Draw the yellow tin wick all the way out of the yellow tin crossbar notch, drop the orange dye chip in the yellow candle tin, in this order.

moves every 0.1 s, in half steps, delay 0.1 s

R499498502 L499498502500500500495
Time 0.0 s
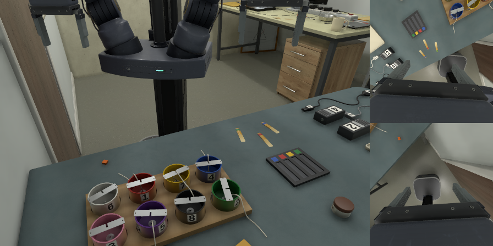C533 R421542423500600500402500521110e401458495 L552537397500600500402500521110e547460474

L491504496498498499500
L481514486494494498485
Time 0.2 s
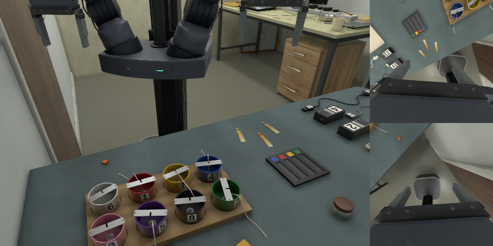C533 R421542423500600500402500521110e401458495 L551537397500600500402500521110e547460474

L467526470491488498500
L454536458487482498488
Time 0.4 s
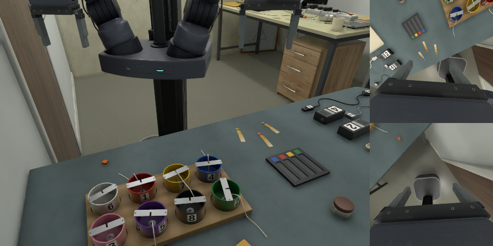C533 R421542423500600500402500521110e401458495 L549539395501600497402501518095e547461473

L441546446484478498500
L436550439481476498488
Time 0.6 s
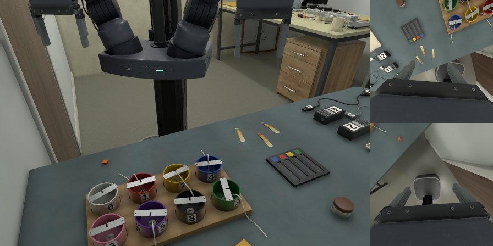C533 R421542423500600500402500521110e401458495 L542545388502600491400503509084e544462468

L434552438480474497500
L437552440480474497489
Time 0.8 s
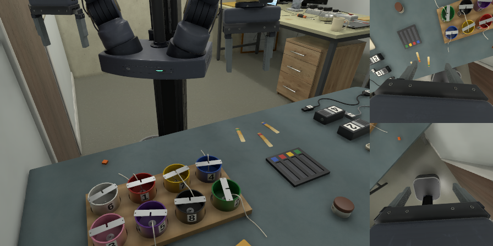C533 R421542423500600500402500521110e401458495 L537549382504599486400504501072e543463465

L437552440480474497500
L436552439480474497488
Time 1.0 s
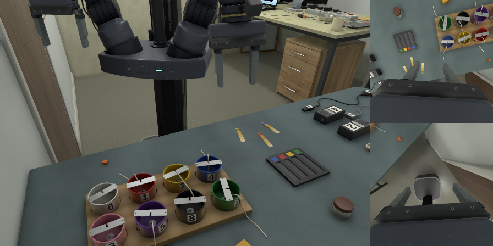C533 R421542423500600500402500521110e401458495 L528556374507597478401505489061e537466457

L434550438480476497500
L437550438481476496489
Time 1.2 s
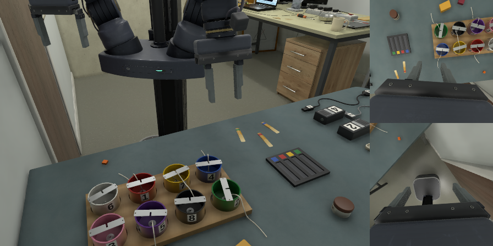C533 R421542423500600500402500521110e401458495 L523561369509596474402505481049e534468455

L438550439481474496500
R500500503 L437550438480474497490
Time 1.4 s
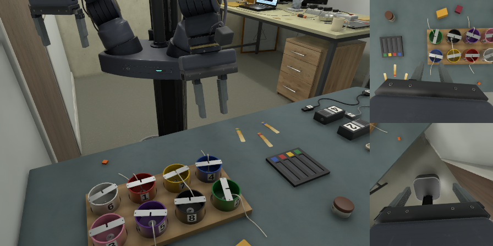C533 R421542423500600500402500521110e401458495 L514568361515593468405504470038e522474446

L437550440480476497500
L444546445481478496495
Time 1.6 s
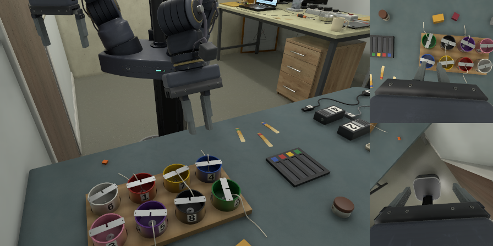C533 R421542423500600500402500521110e401458495 L508573354519591463408503461028e514479441

L452542451482480497500
L466536462487484498500
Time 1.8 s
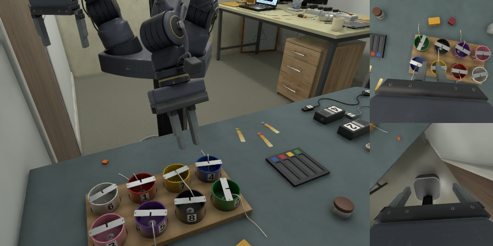C533 R421542423500600500402500521110e401458495 L503577350522589460410502456022e509482439

R500498503 L482530474491490498500
L495522484
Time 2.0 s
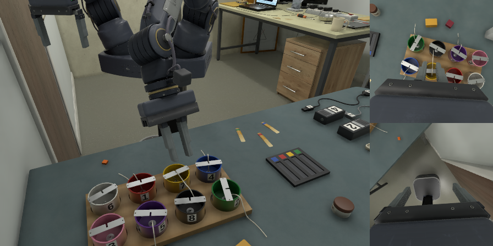C533 R420542423500600500402500521110e401458495 L500582346525587457413500450022e502489436

L502512494
L503506500
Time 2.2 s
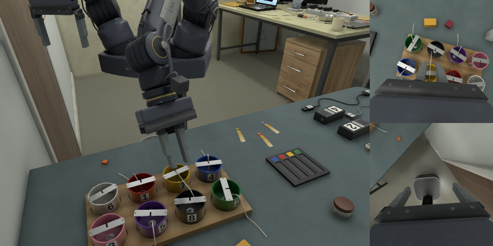C533 R420542423500600500402500521110e401458495 L500583345525586457413500450022e501490435

hold
hold
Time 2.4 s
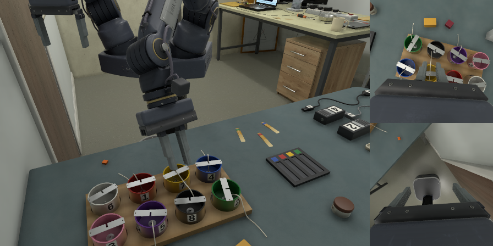C533 R420542423500600500402500521110e401458495 L500584345525586457413500450022e501491435

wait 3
L500496503
hold
L500496503
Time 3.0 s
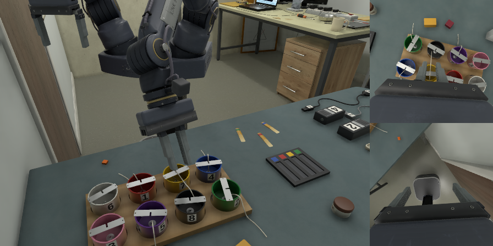C533 R420542423500600500402500521110e401458495 L500584345525586457413500450022e501491435

hold
hold
L506514495
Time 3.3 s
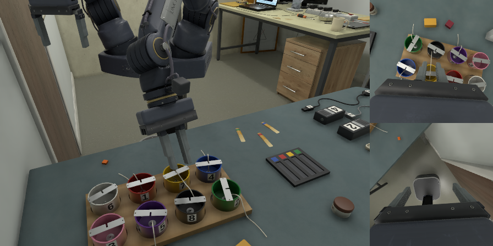C533 R420542423500600500402500521110e401458495 L500583345525586457413500450022e501491435

L511530486
L512536484500498500500
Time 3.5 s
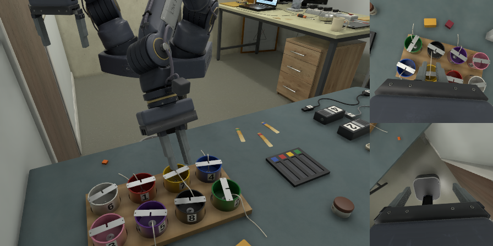C533 R420542423500600500402500521110e401458495 L501586344525587457413500450022e502494433

L510532487
L509528492
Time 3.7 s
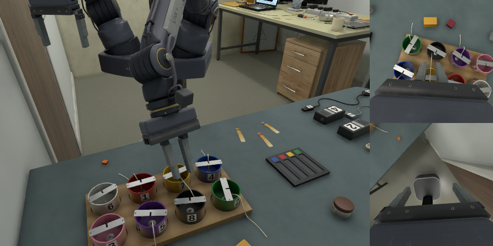C533 R420542423500600500402500521110e401458495 L501589342525587457413500450022e502496432

L505522496
L501512498
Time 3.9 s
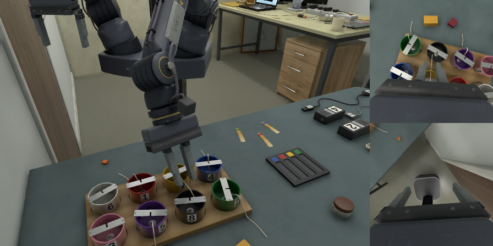C533 R420542423500600500402500521110e401458495 L502592341526587457414500450022e502499431

hold
hold
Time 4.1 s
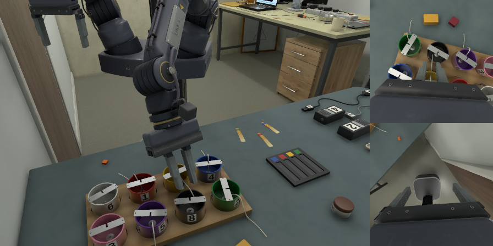C533 R420542423500600500402500521110e401458495 L503594341526587457414500450022e502500430

L500496503499500502495
hold
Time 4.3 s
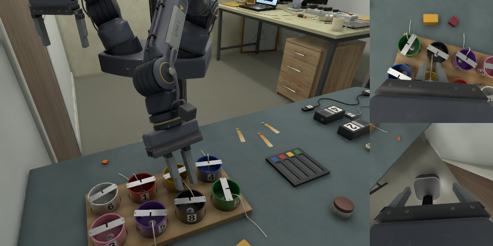C533 R420542423500600500402500521110e401458495 L502594341526586457414500450022e501500430

L500498503
hold
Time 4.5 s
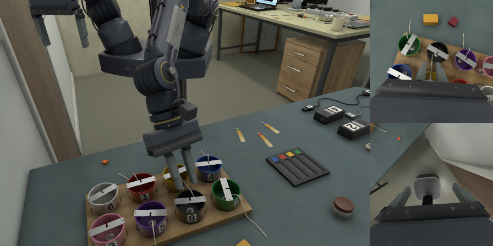C533 R420542423500600500402500521110e401458495 L503594341525586456414499450022e502500430

hold
L500498503500500500495
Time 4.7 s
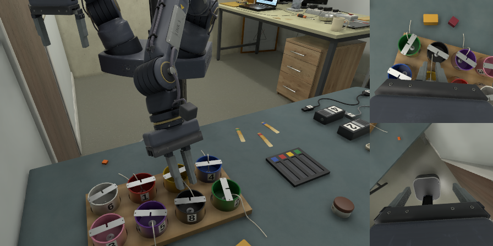C533 R420542423500600500402500521110e401458495 L502594341525586456414499450017e502500430

hold
L500498503500500500496
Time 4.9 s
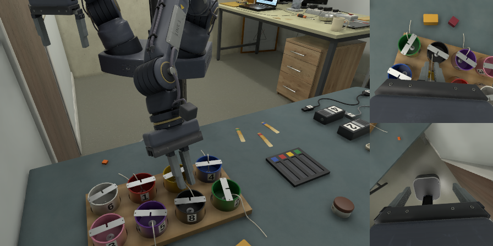C533 R420542423500600500402500521110e401458495 L503594341525587456414500450012e502500430

hold
L500498500500500500497
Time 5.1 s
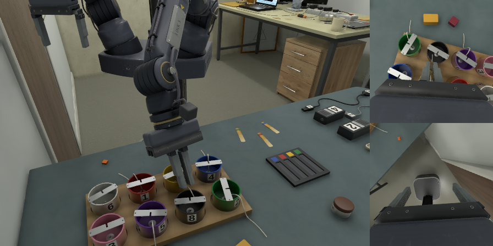C533 R420542423500600500402500521110e401458495 L503594341525587457414500450007e502499431

hold
hold
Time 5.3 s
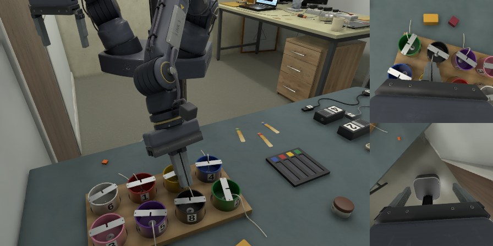C533 R420542423500600500402500521110e401458495 L502594341525587457414500450001e502500430

L500498503
hold
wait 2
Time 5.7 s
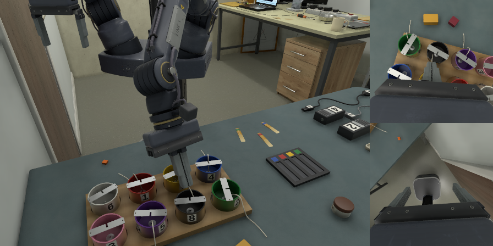C533 R420542423500600500402500521110e401458495 L502594341525587457414500450001e502500430

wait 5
L496484509
L491470518
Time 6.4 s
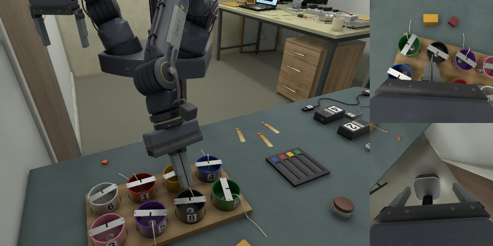C533 R420542423500600500402500521110e401458495 L502594341525587457414500450001e502500430

L485462526
L483464532
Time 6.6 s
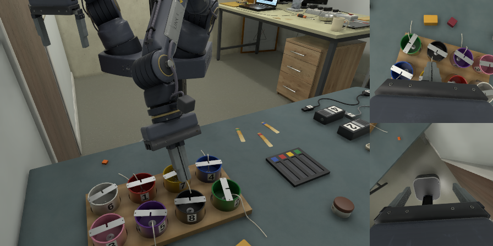C533 R420542423500600500402500521110e401458495 L501589344525587456414499450001e501494433

L476470542501500498500
L471482548
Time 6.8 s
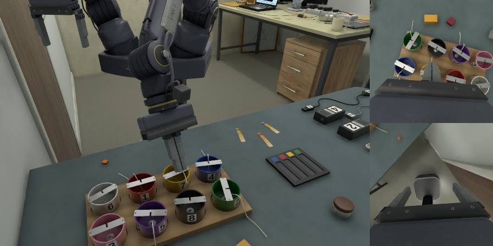C533 R420542423500600500402500521110e401458495 L499586346525587456414499450001e500492435

L469494554
L470506553
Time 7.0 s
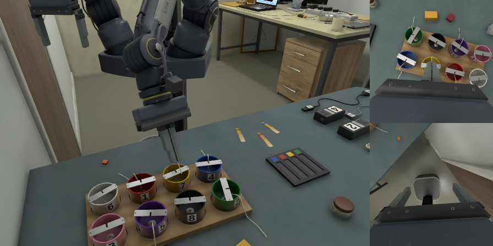C533 R420542423500600500402500521110e401458495 L496585352525587457414500450001e498488438

L476514542
L482520534
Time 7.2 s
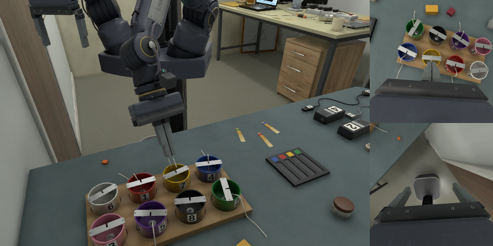C533 R420542423500600500402500521110e401458495 L492587358525587457414500450001e493485441

L487522528e489504502
L489522522500500500527e491508498
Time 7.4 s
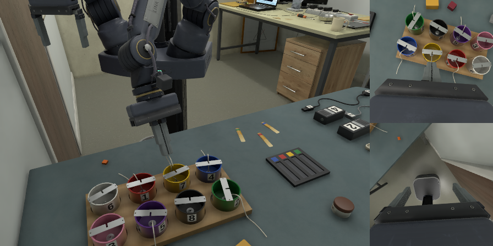C533 R420542423500600500402500521110e401458495 L491588360526587457414500450001e492485442

L493514512e492508497
Le497504498
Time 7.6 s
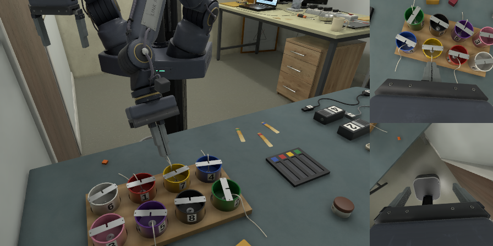C533 R420542423500600500402500521110e401458495 L490591362526586457414500450001e491486442

hold
hold
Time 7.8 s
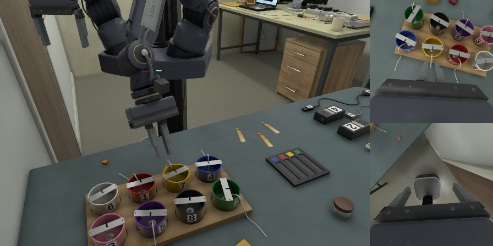C533 R420542423500600500402500521110e401458495 L490591362526586457414500450022e491486442

hold
hold
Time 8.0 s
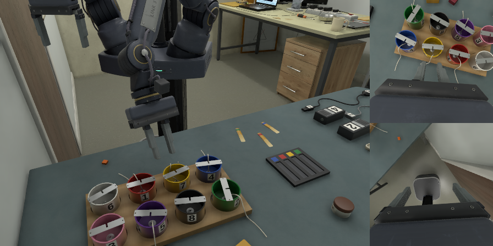C533 R420542423500600500402500521110e401458495 L490591362525587457414500450028e491486442

hold
hold
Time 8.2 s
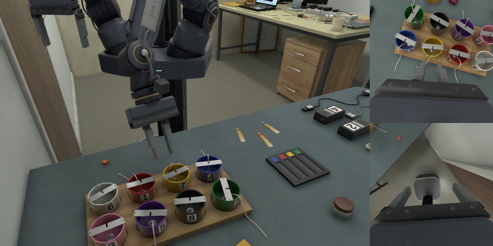C533 R420542423500600500402500521110e401458495 L490591362525587457414500450028e491486442

hold
hold
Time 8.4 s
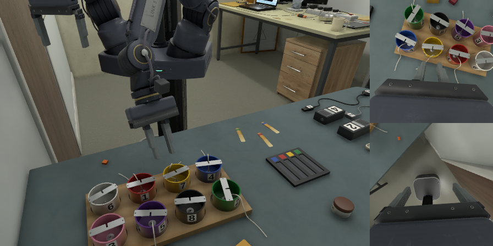C533 R420542423500600500402500521110e401458495 L490591362525587457414500450028e491486442

hold
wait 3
L490498503504504501500
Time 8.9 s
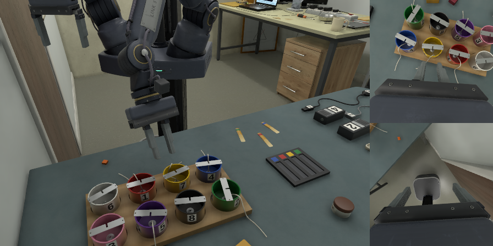C533 R420542423500600500402500521110e401458495 L490591362525587457414500450028e491486442

L478500506509512502500
L467502510513518502500
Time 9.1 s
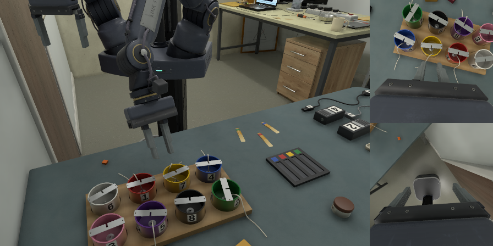C533 R420542423500600500402500521110e401458495 L488591362524588458412501452028e491486442

L459502512515524504500
L450502513518526503500
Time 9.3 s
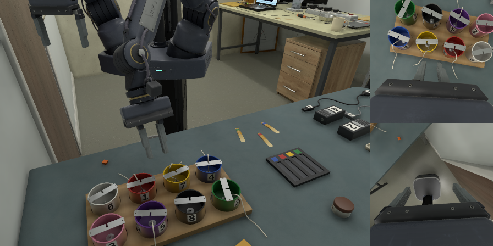C533 R420542423500600500402500521110e401458495 L483592364519590462408503461028e495486440

L446504515520528503500
L444504515520530503500
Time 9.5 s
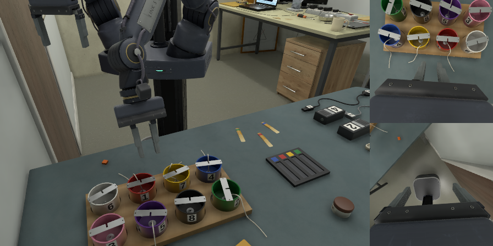C533 R420542423500600500402500521110e401458495 L479592365516593466405504468028e496487439

L446504515519530504500
L444504515521530506500
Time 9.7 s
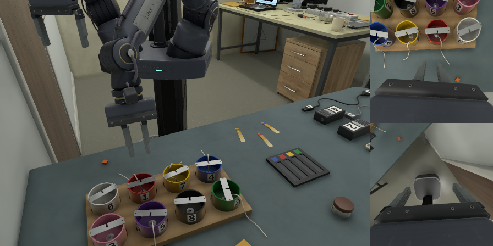C533 R420542423500600500402500521110e401458495 L471593367510596473402505482028e498490437

L445504516522528504500
L447504518520528503500
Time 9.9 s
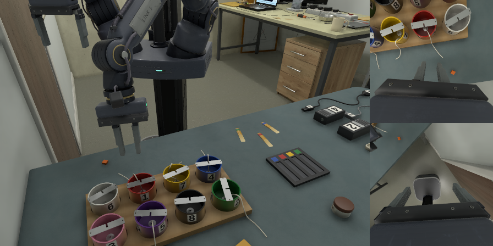C533 R420542423500600500402500521110e401458495 L465593368506598480400505493028e499493435

L445504516519530504500
L449502514519528504500
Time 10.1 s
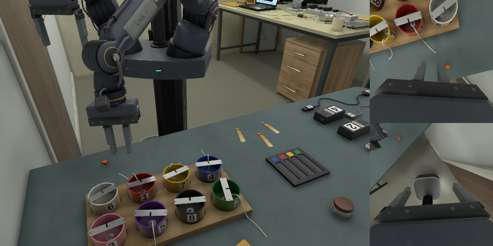C533 R420542423500600500402500521110e401458495 L461594370504599485400505502028e498495434

L454502515518526503500
L459502514516522502500
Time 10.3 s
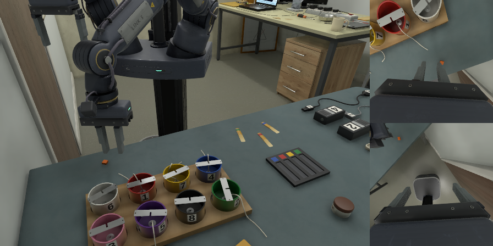C533 R420542423500600500402500521110e401458495 L454594371501600493401502515028e496501431

L467502510512518501500
L478500509509512502500
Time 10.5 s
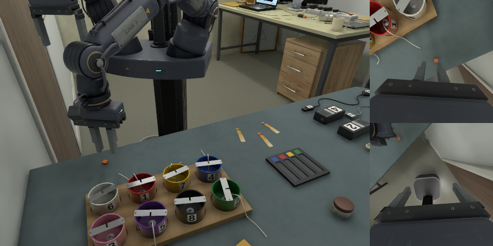C533 R420542423500600500402500521110e401458495 L451595372501600498402501522028e494504431

L488498506504508501500
L495498504502504501500
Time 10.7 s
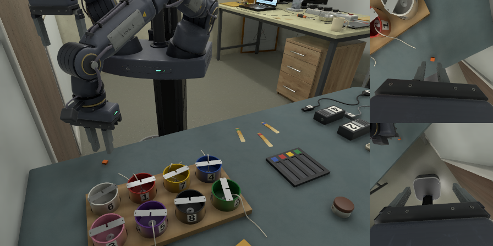C533 R420542423500600500402500521110e401458495 L449595373500600500403500525028e494506430

hold
hold
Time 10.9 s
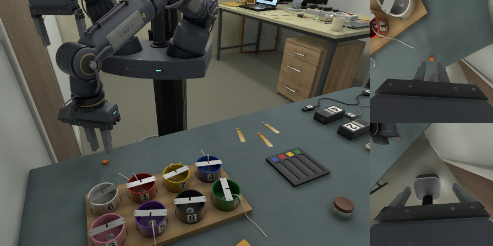C533 R420542423500600500402500521110e401458495 L449595373500600500403500526028e494506430

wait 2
L500516500
L500532500500498500500
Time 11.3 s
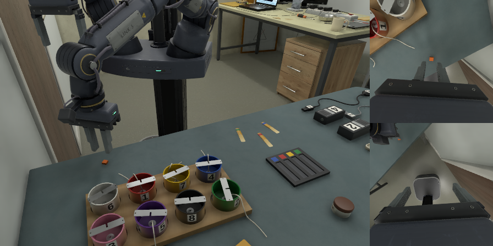C533 R420542423500600500402500521110e401458495 L449595373500600500403500525028e494506430

L500538500
L500530500
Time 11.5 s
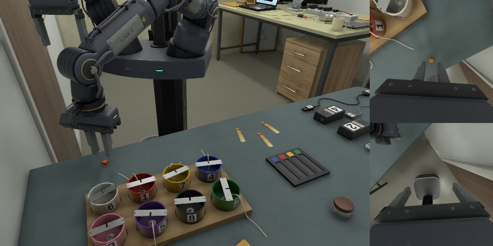C533 R420542423500600500402500521110e401458495 L449599373500600500403500525028e493509429

L500528503
L502520501
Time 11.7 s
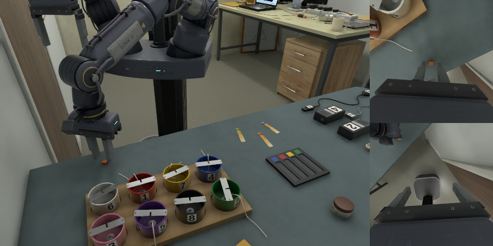C533 R420542423500600500402500521110e401458495 L448603373500600500403500525028e492511429

L502512501
hold
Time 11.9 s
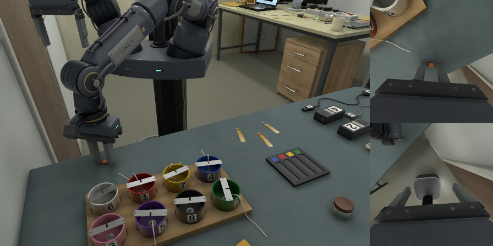C533 R420542423500600500402500521110e401458495 L449605372500600500403500525028e492512429

hold
L500498503500500500495
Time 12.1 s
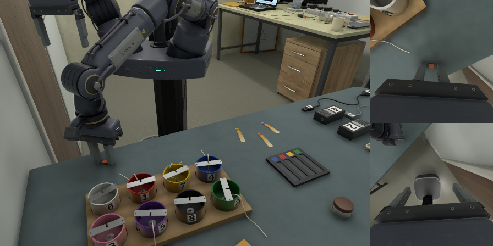C533 R420542423500600500402500521110e401458495 L449605372500600500403500525028e492512429

L500498503
hold
hold
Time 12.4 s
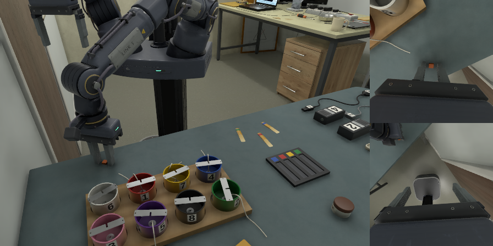C533 R420542423500600500402500521110e401458495 L448605373500600500403500525027e492513429

L502498501500500500495
hold
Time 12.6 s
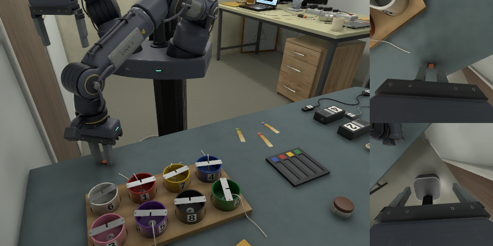C533 R420542423500600500402500521110e401458495 L448605373500600500403500525018e492513429

L500498503500500500495
hold
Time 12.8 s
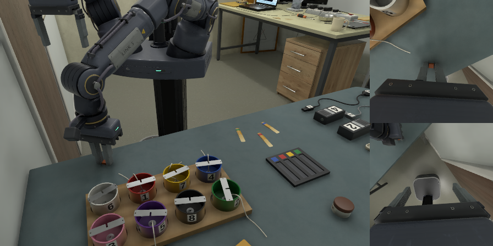C533 R420542423500600500402500521110e401458495 L449605373500600501403500525013e492513429

L502498501500500500496
L502498501
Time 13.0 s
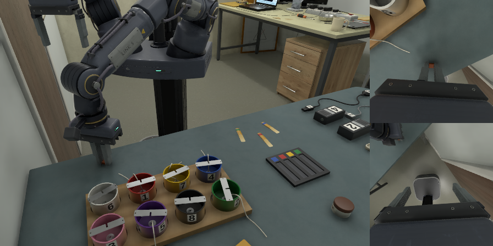C533 R420542423500600500402500521110e401458495 L448605373500600501403500525013e492513429

hold
hold
L504480501497498500500
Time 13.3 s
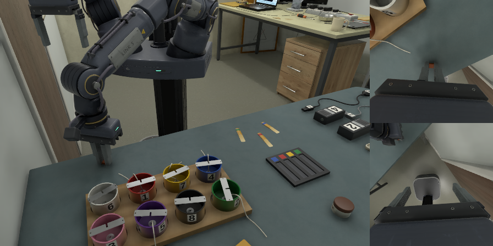C533 R420542423500600500402500521110e401458495 L449605373500600501403500525012e492513429

L508460499497494500500
L520438493500484500505
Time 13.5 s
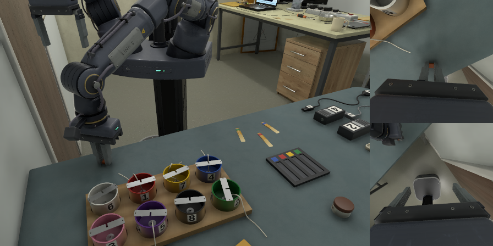C533 R420542423500600500402500521110e401458495 L449604372500600500403500524012e492511429

L532428487502474501500
L550434477500466500500
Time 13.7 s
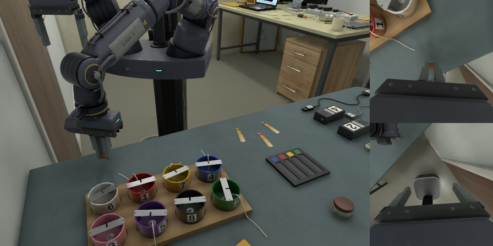C533 R420542423500600500402500521110e401458495 L450598372500600500402500519012e494507430

L563450472500464500500
L578470466500464500500
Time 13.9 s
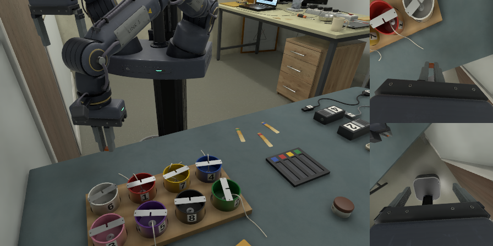C533 R420542423500600500402500521110e401458495 L457589368500600500400500503012e499502430

L587488460500464500500
L594498455500464500500
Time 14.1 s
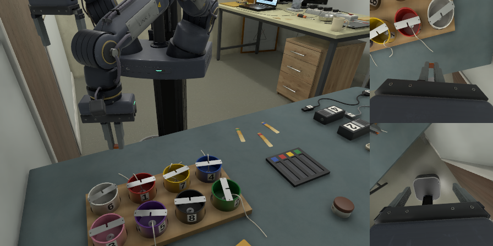C533 R420542423500600500402500521110e401458495 L465587364500600500400500490012e503502429

L594500455500464500500
L591498458498466499500
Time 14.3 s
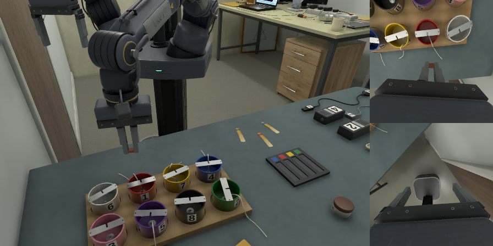C533 R420542423500600500402500521110e401458495 L475587359499600500403499477012e507505427

L588498459498466499500
L574500465500470500500
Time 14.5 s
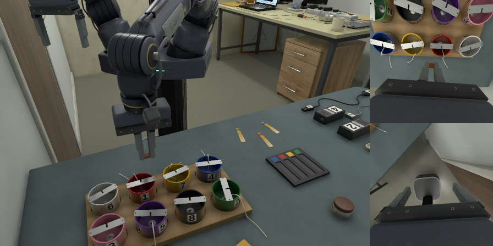C533 R420542423500600500402500521110e401458495 L483587355500600500405500467012e509506427

L560506473500476500500
L544512481498484499500
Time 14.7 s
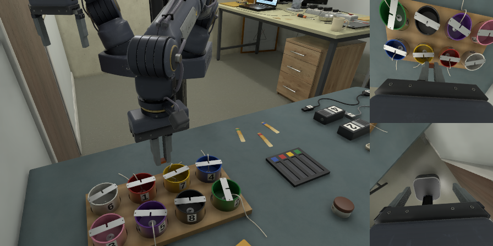C533 R421542423500600500402500521110e401458495 L491587351500600500410500457012e511510425

L531518488498492499500
L518520493
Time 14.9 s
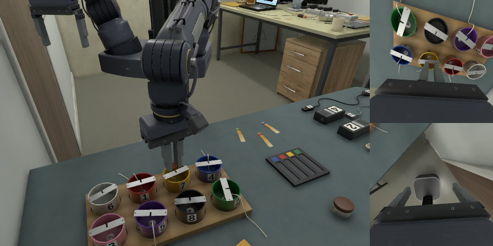C533 R421542423500600500402500521110e401458495 L497589348500600499413500450012e513515424

L510520497
L504510501
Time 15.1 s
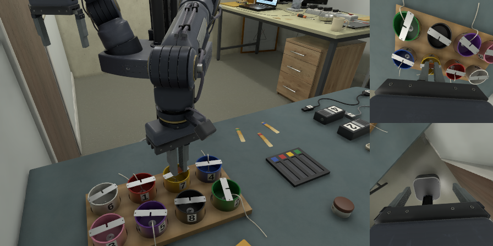C533 R421542423500600500402500521110e401458495 L498591347500600499414500450012e513516424

hold
L500498503
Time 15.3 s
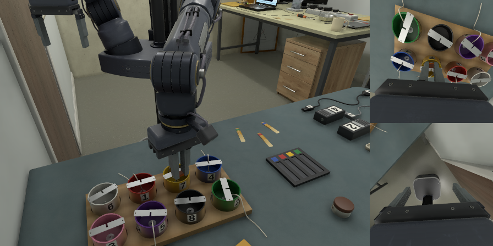C533 R421542423500600500402500521110e401458495 L499592347500600499413500450012e513517423

hold
hold
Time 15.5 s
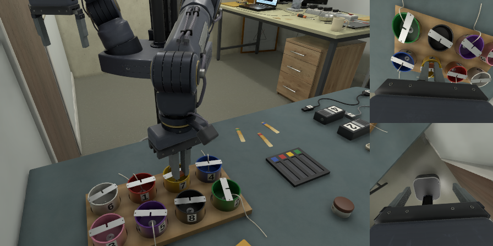C533 R421542423500600500402500521110e401458495 L499592347500600499413500450012e513517423

hold
L499498504500500500514
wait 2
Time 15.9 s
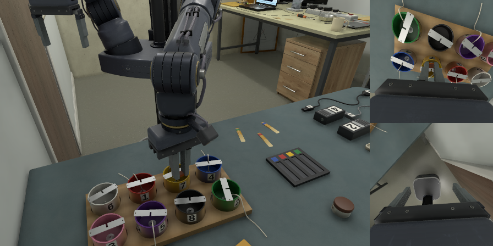C533 R421542423500600500402500521110e401458495 L499592347500600499413500450012e513517423

hold
hold
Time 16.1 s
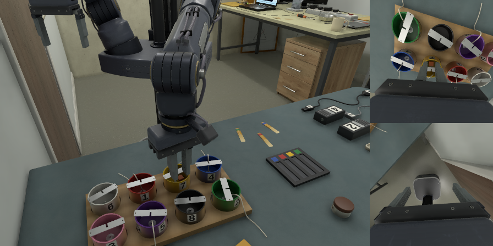C533 R421542423500600500402500521110e401458495 L499592347500600499413500450025e513517423

L500498503
L500494503
L500482503
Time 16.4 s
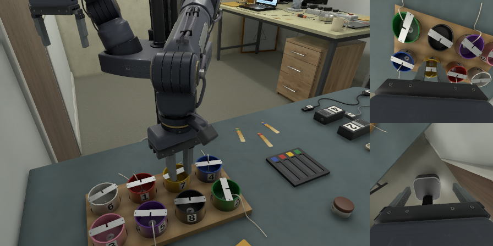C533 R421542423500600500402500521110e401458495 L499592347500600499413500450026e513517423

L499464502
L500440503
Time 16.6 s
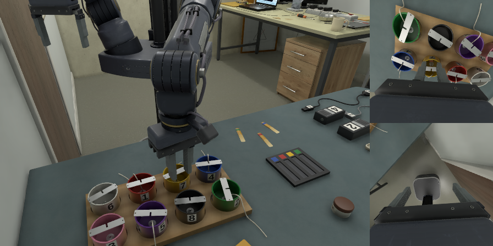C533 R421542423500600500402500521110e401458495 L499591347500600499413500450026e513517423

L500424503
L500418503
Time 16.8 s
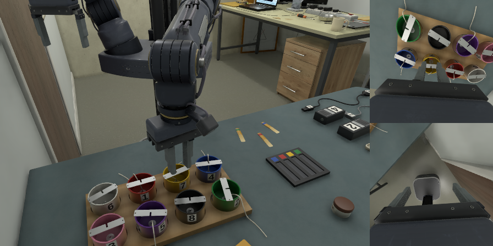C533 R421542423500600500402500521110e401458495 L499585347500600499413500450026e513514424

L499424504
L501440506
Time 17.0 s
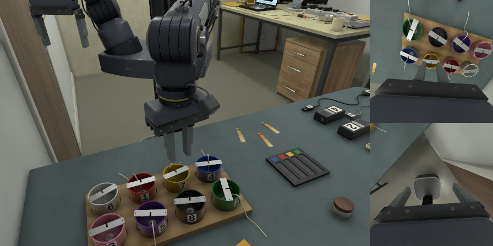C533 R421542423500600500402500521110e401458495 L499577347500600499413500450026e513512425

L501460506
L502476504
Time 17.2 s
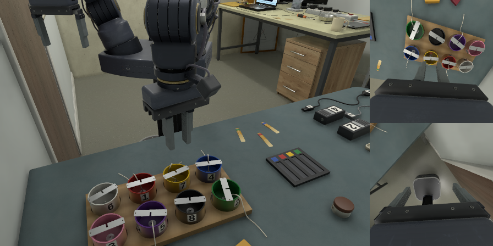C533 R420542423500600500402500521110e401458495 L499570347500600499413500450026e512510425

hold
hold
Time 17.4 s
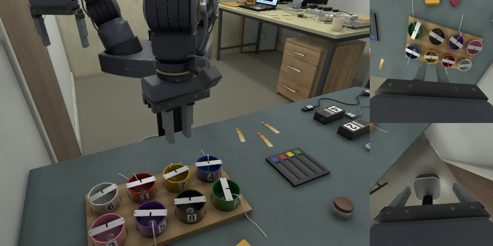C533 R421542423500600500402500521110e401458495 L499567347500600499413500450026e512510425

hold
hold
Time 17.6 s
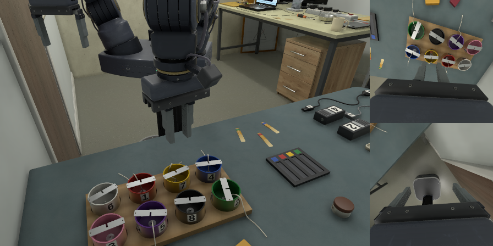C533 R421542423500600500402500521110e401458495 L499567347500600499413500450026e512510425

hold
L499500504
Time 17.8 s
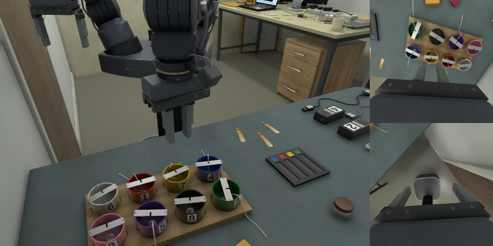C533 R421542423500600500402500521110e401458495 L499567347500600499413500450026e512510425

hold
hold
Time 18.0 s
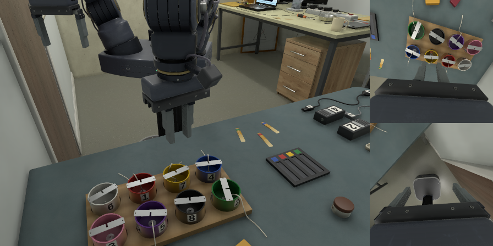C533 R421542423500600500402500521110e401458495 L499567347500600499413500450026e512510425

hold
hold
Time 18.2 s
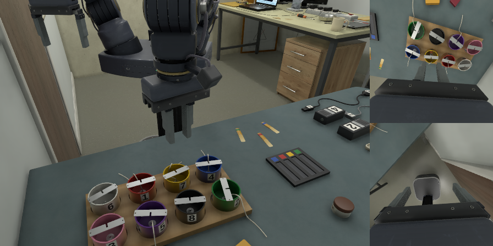C533 R421542423500600500402500521110e401458495 L499567347500600499413500450026e512510425

done
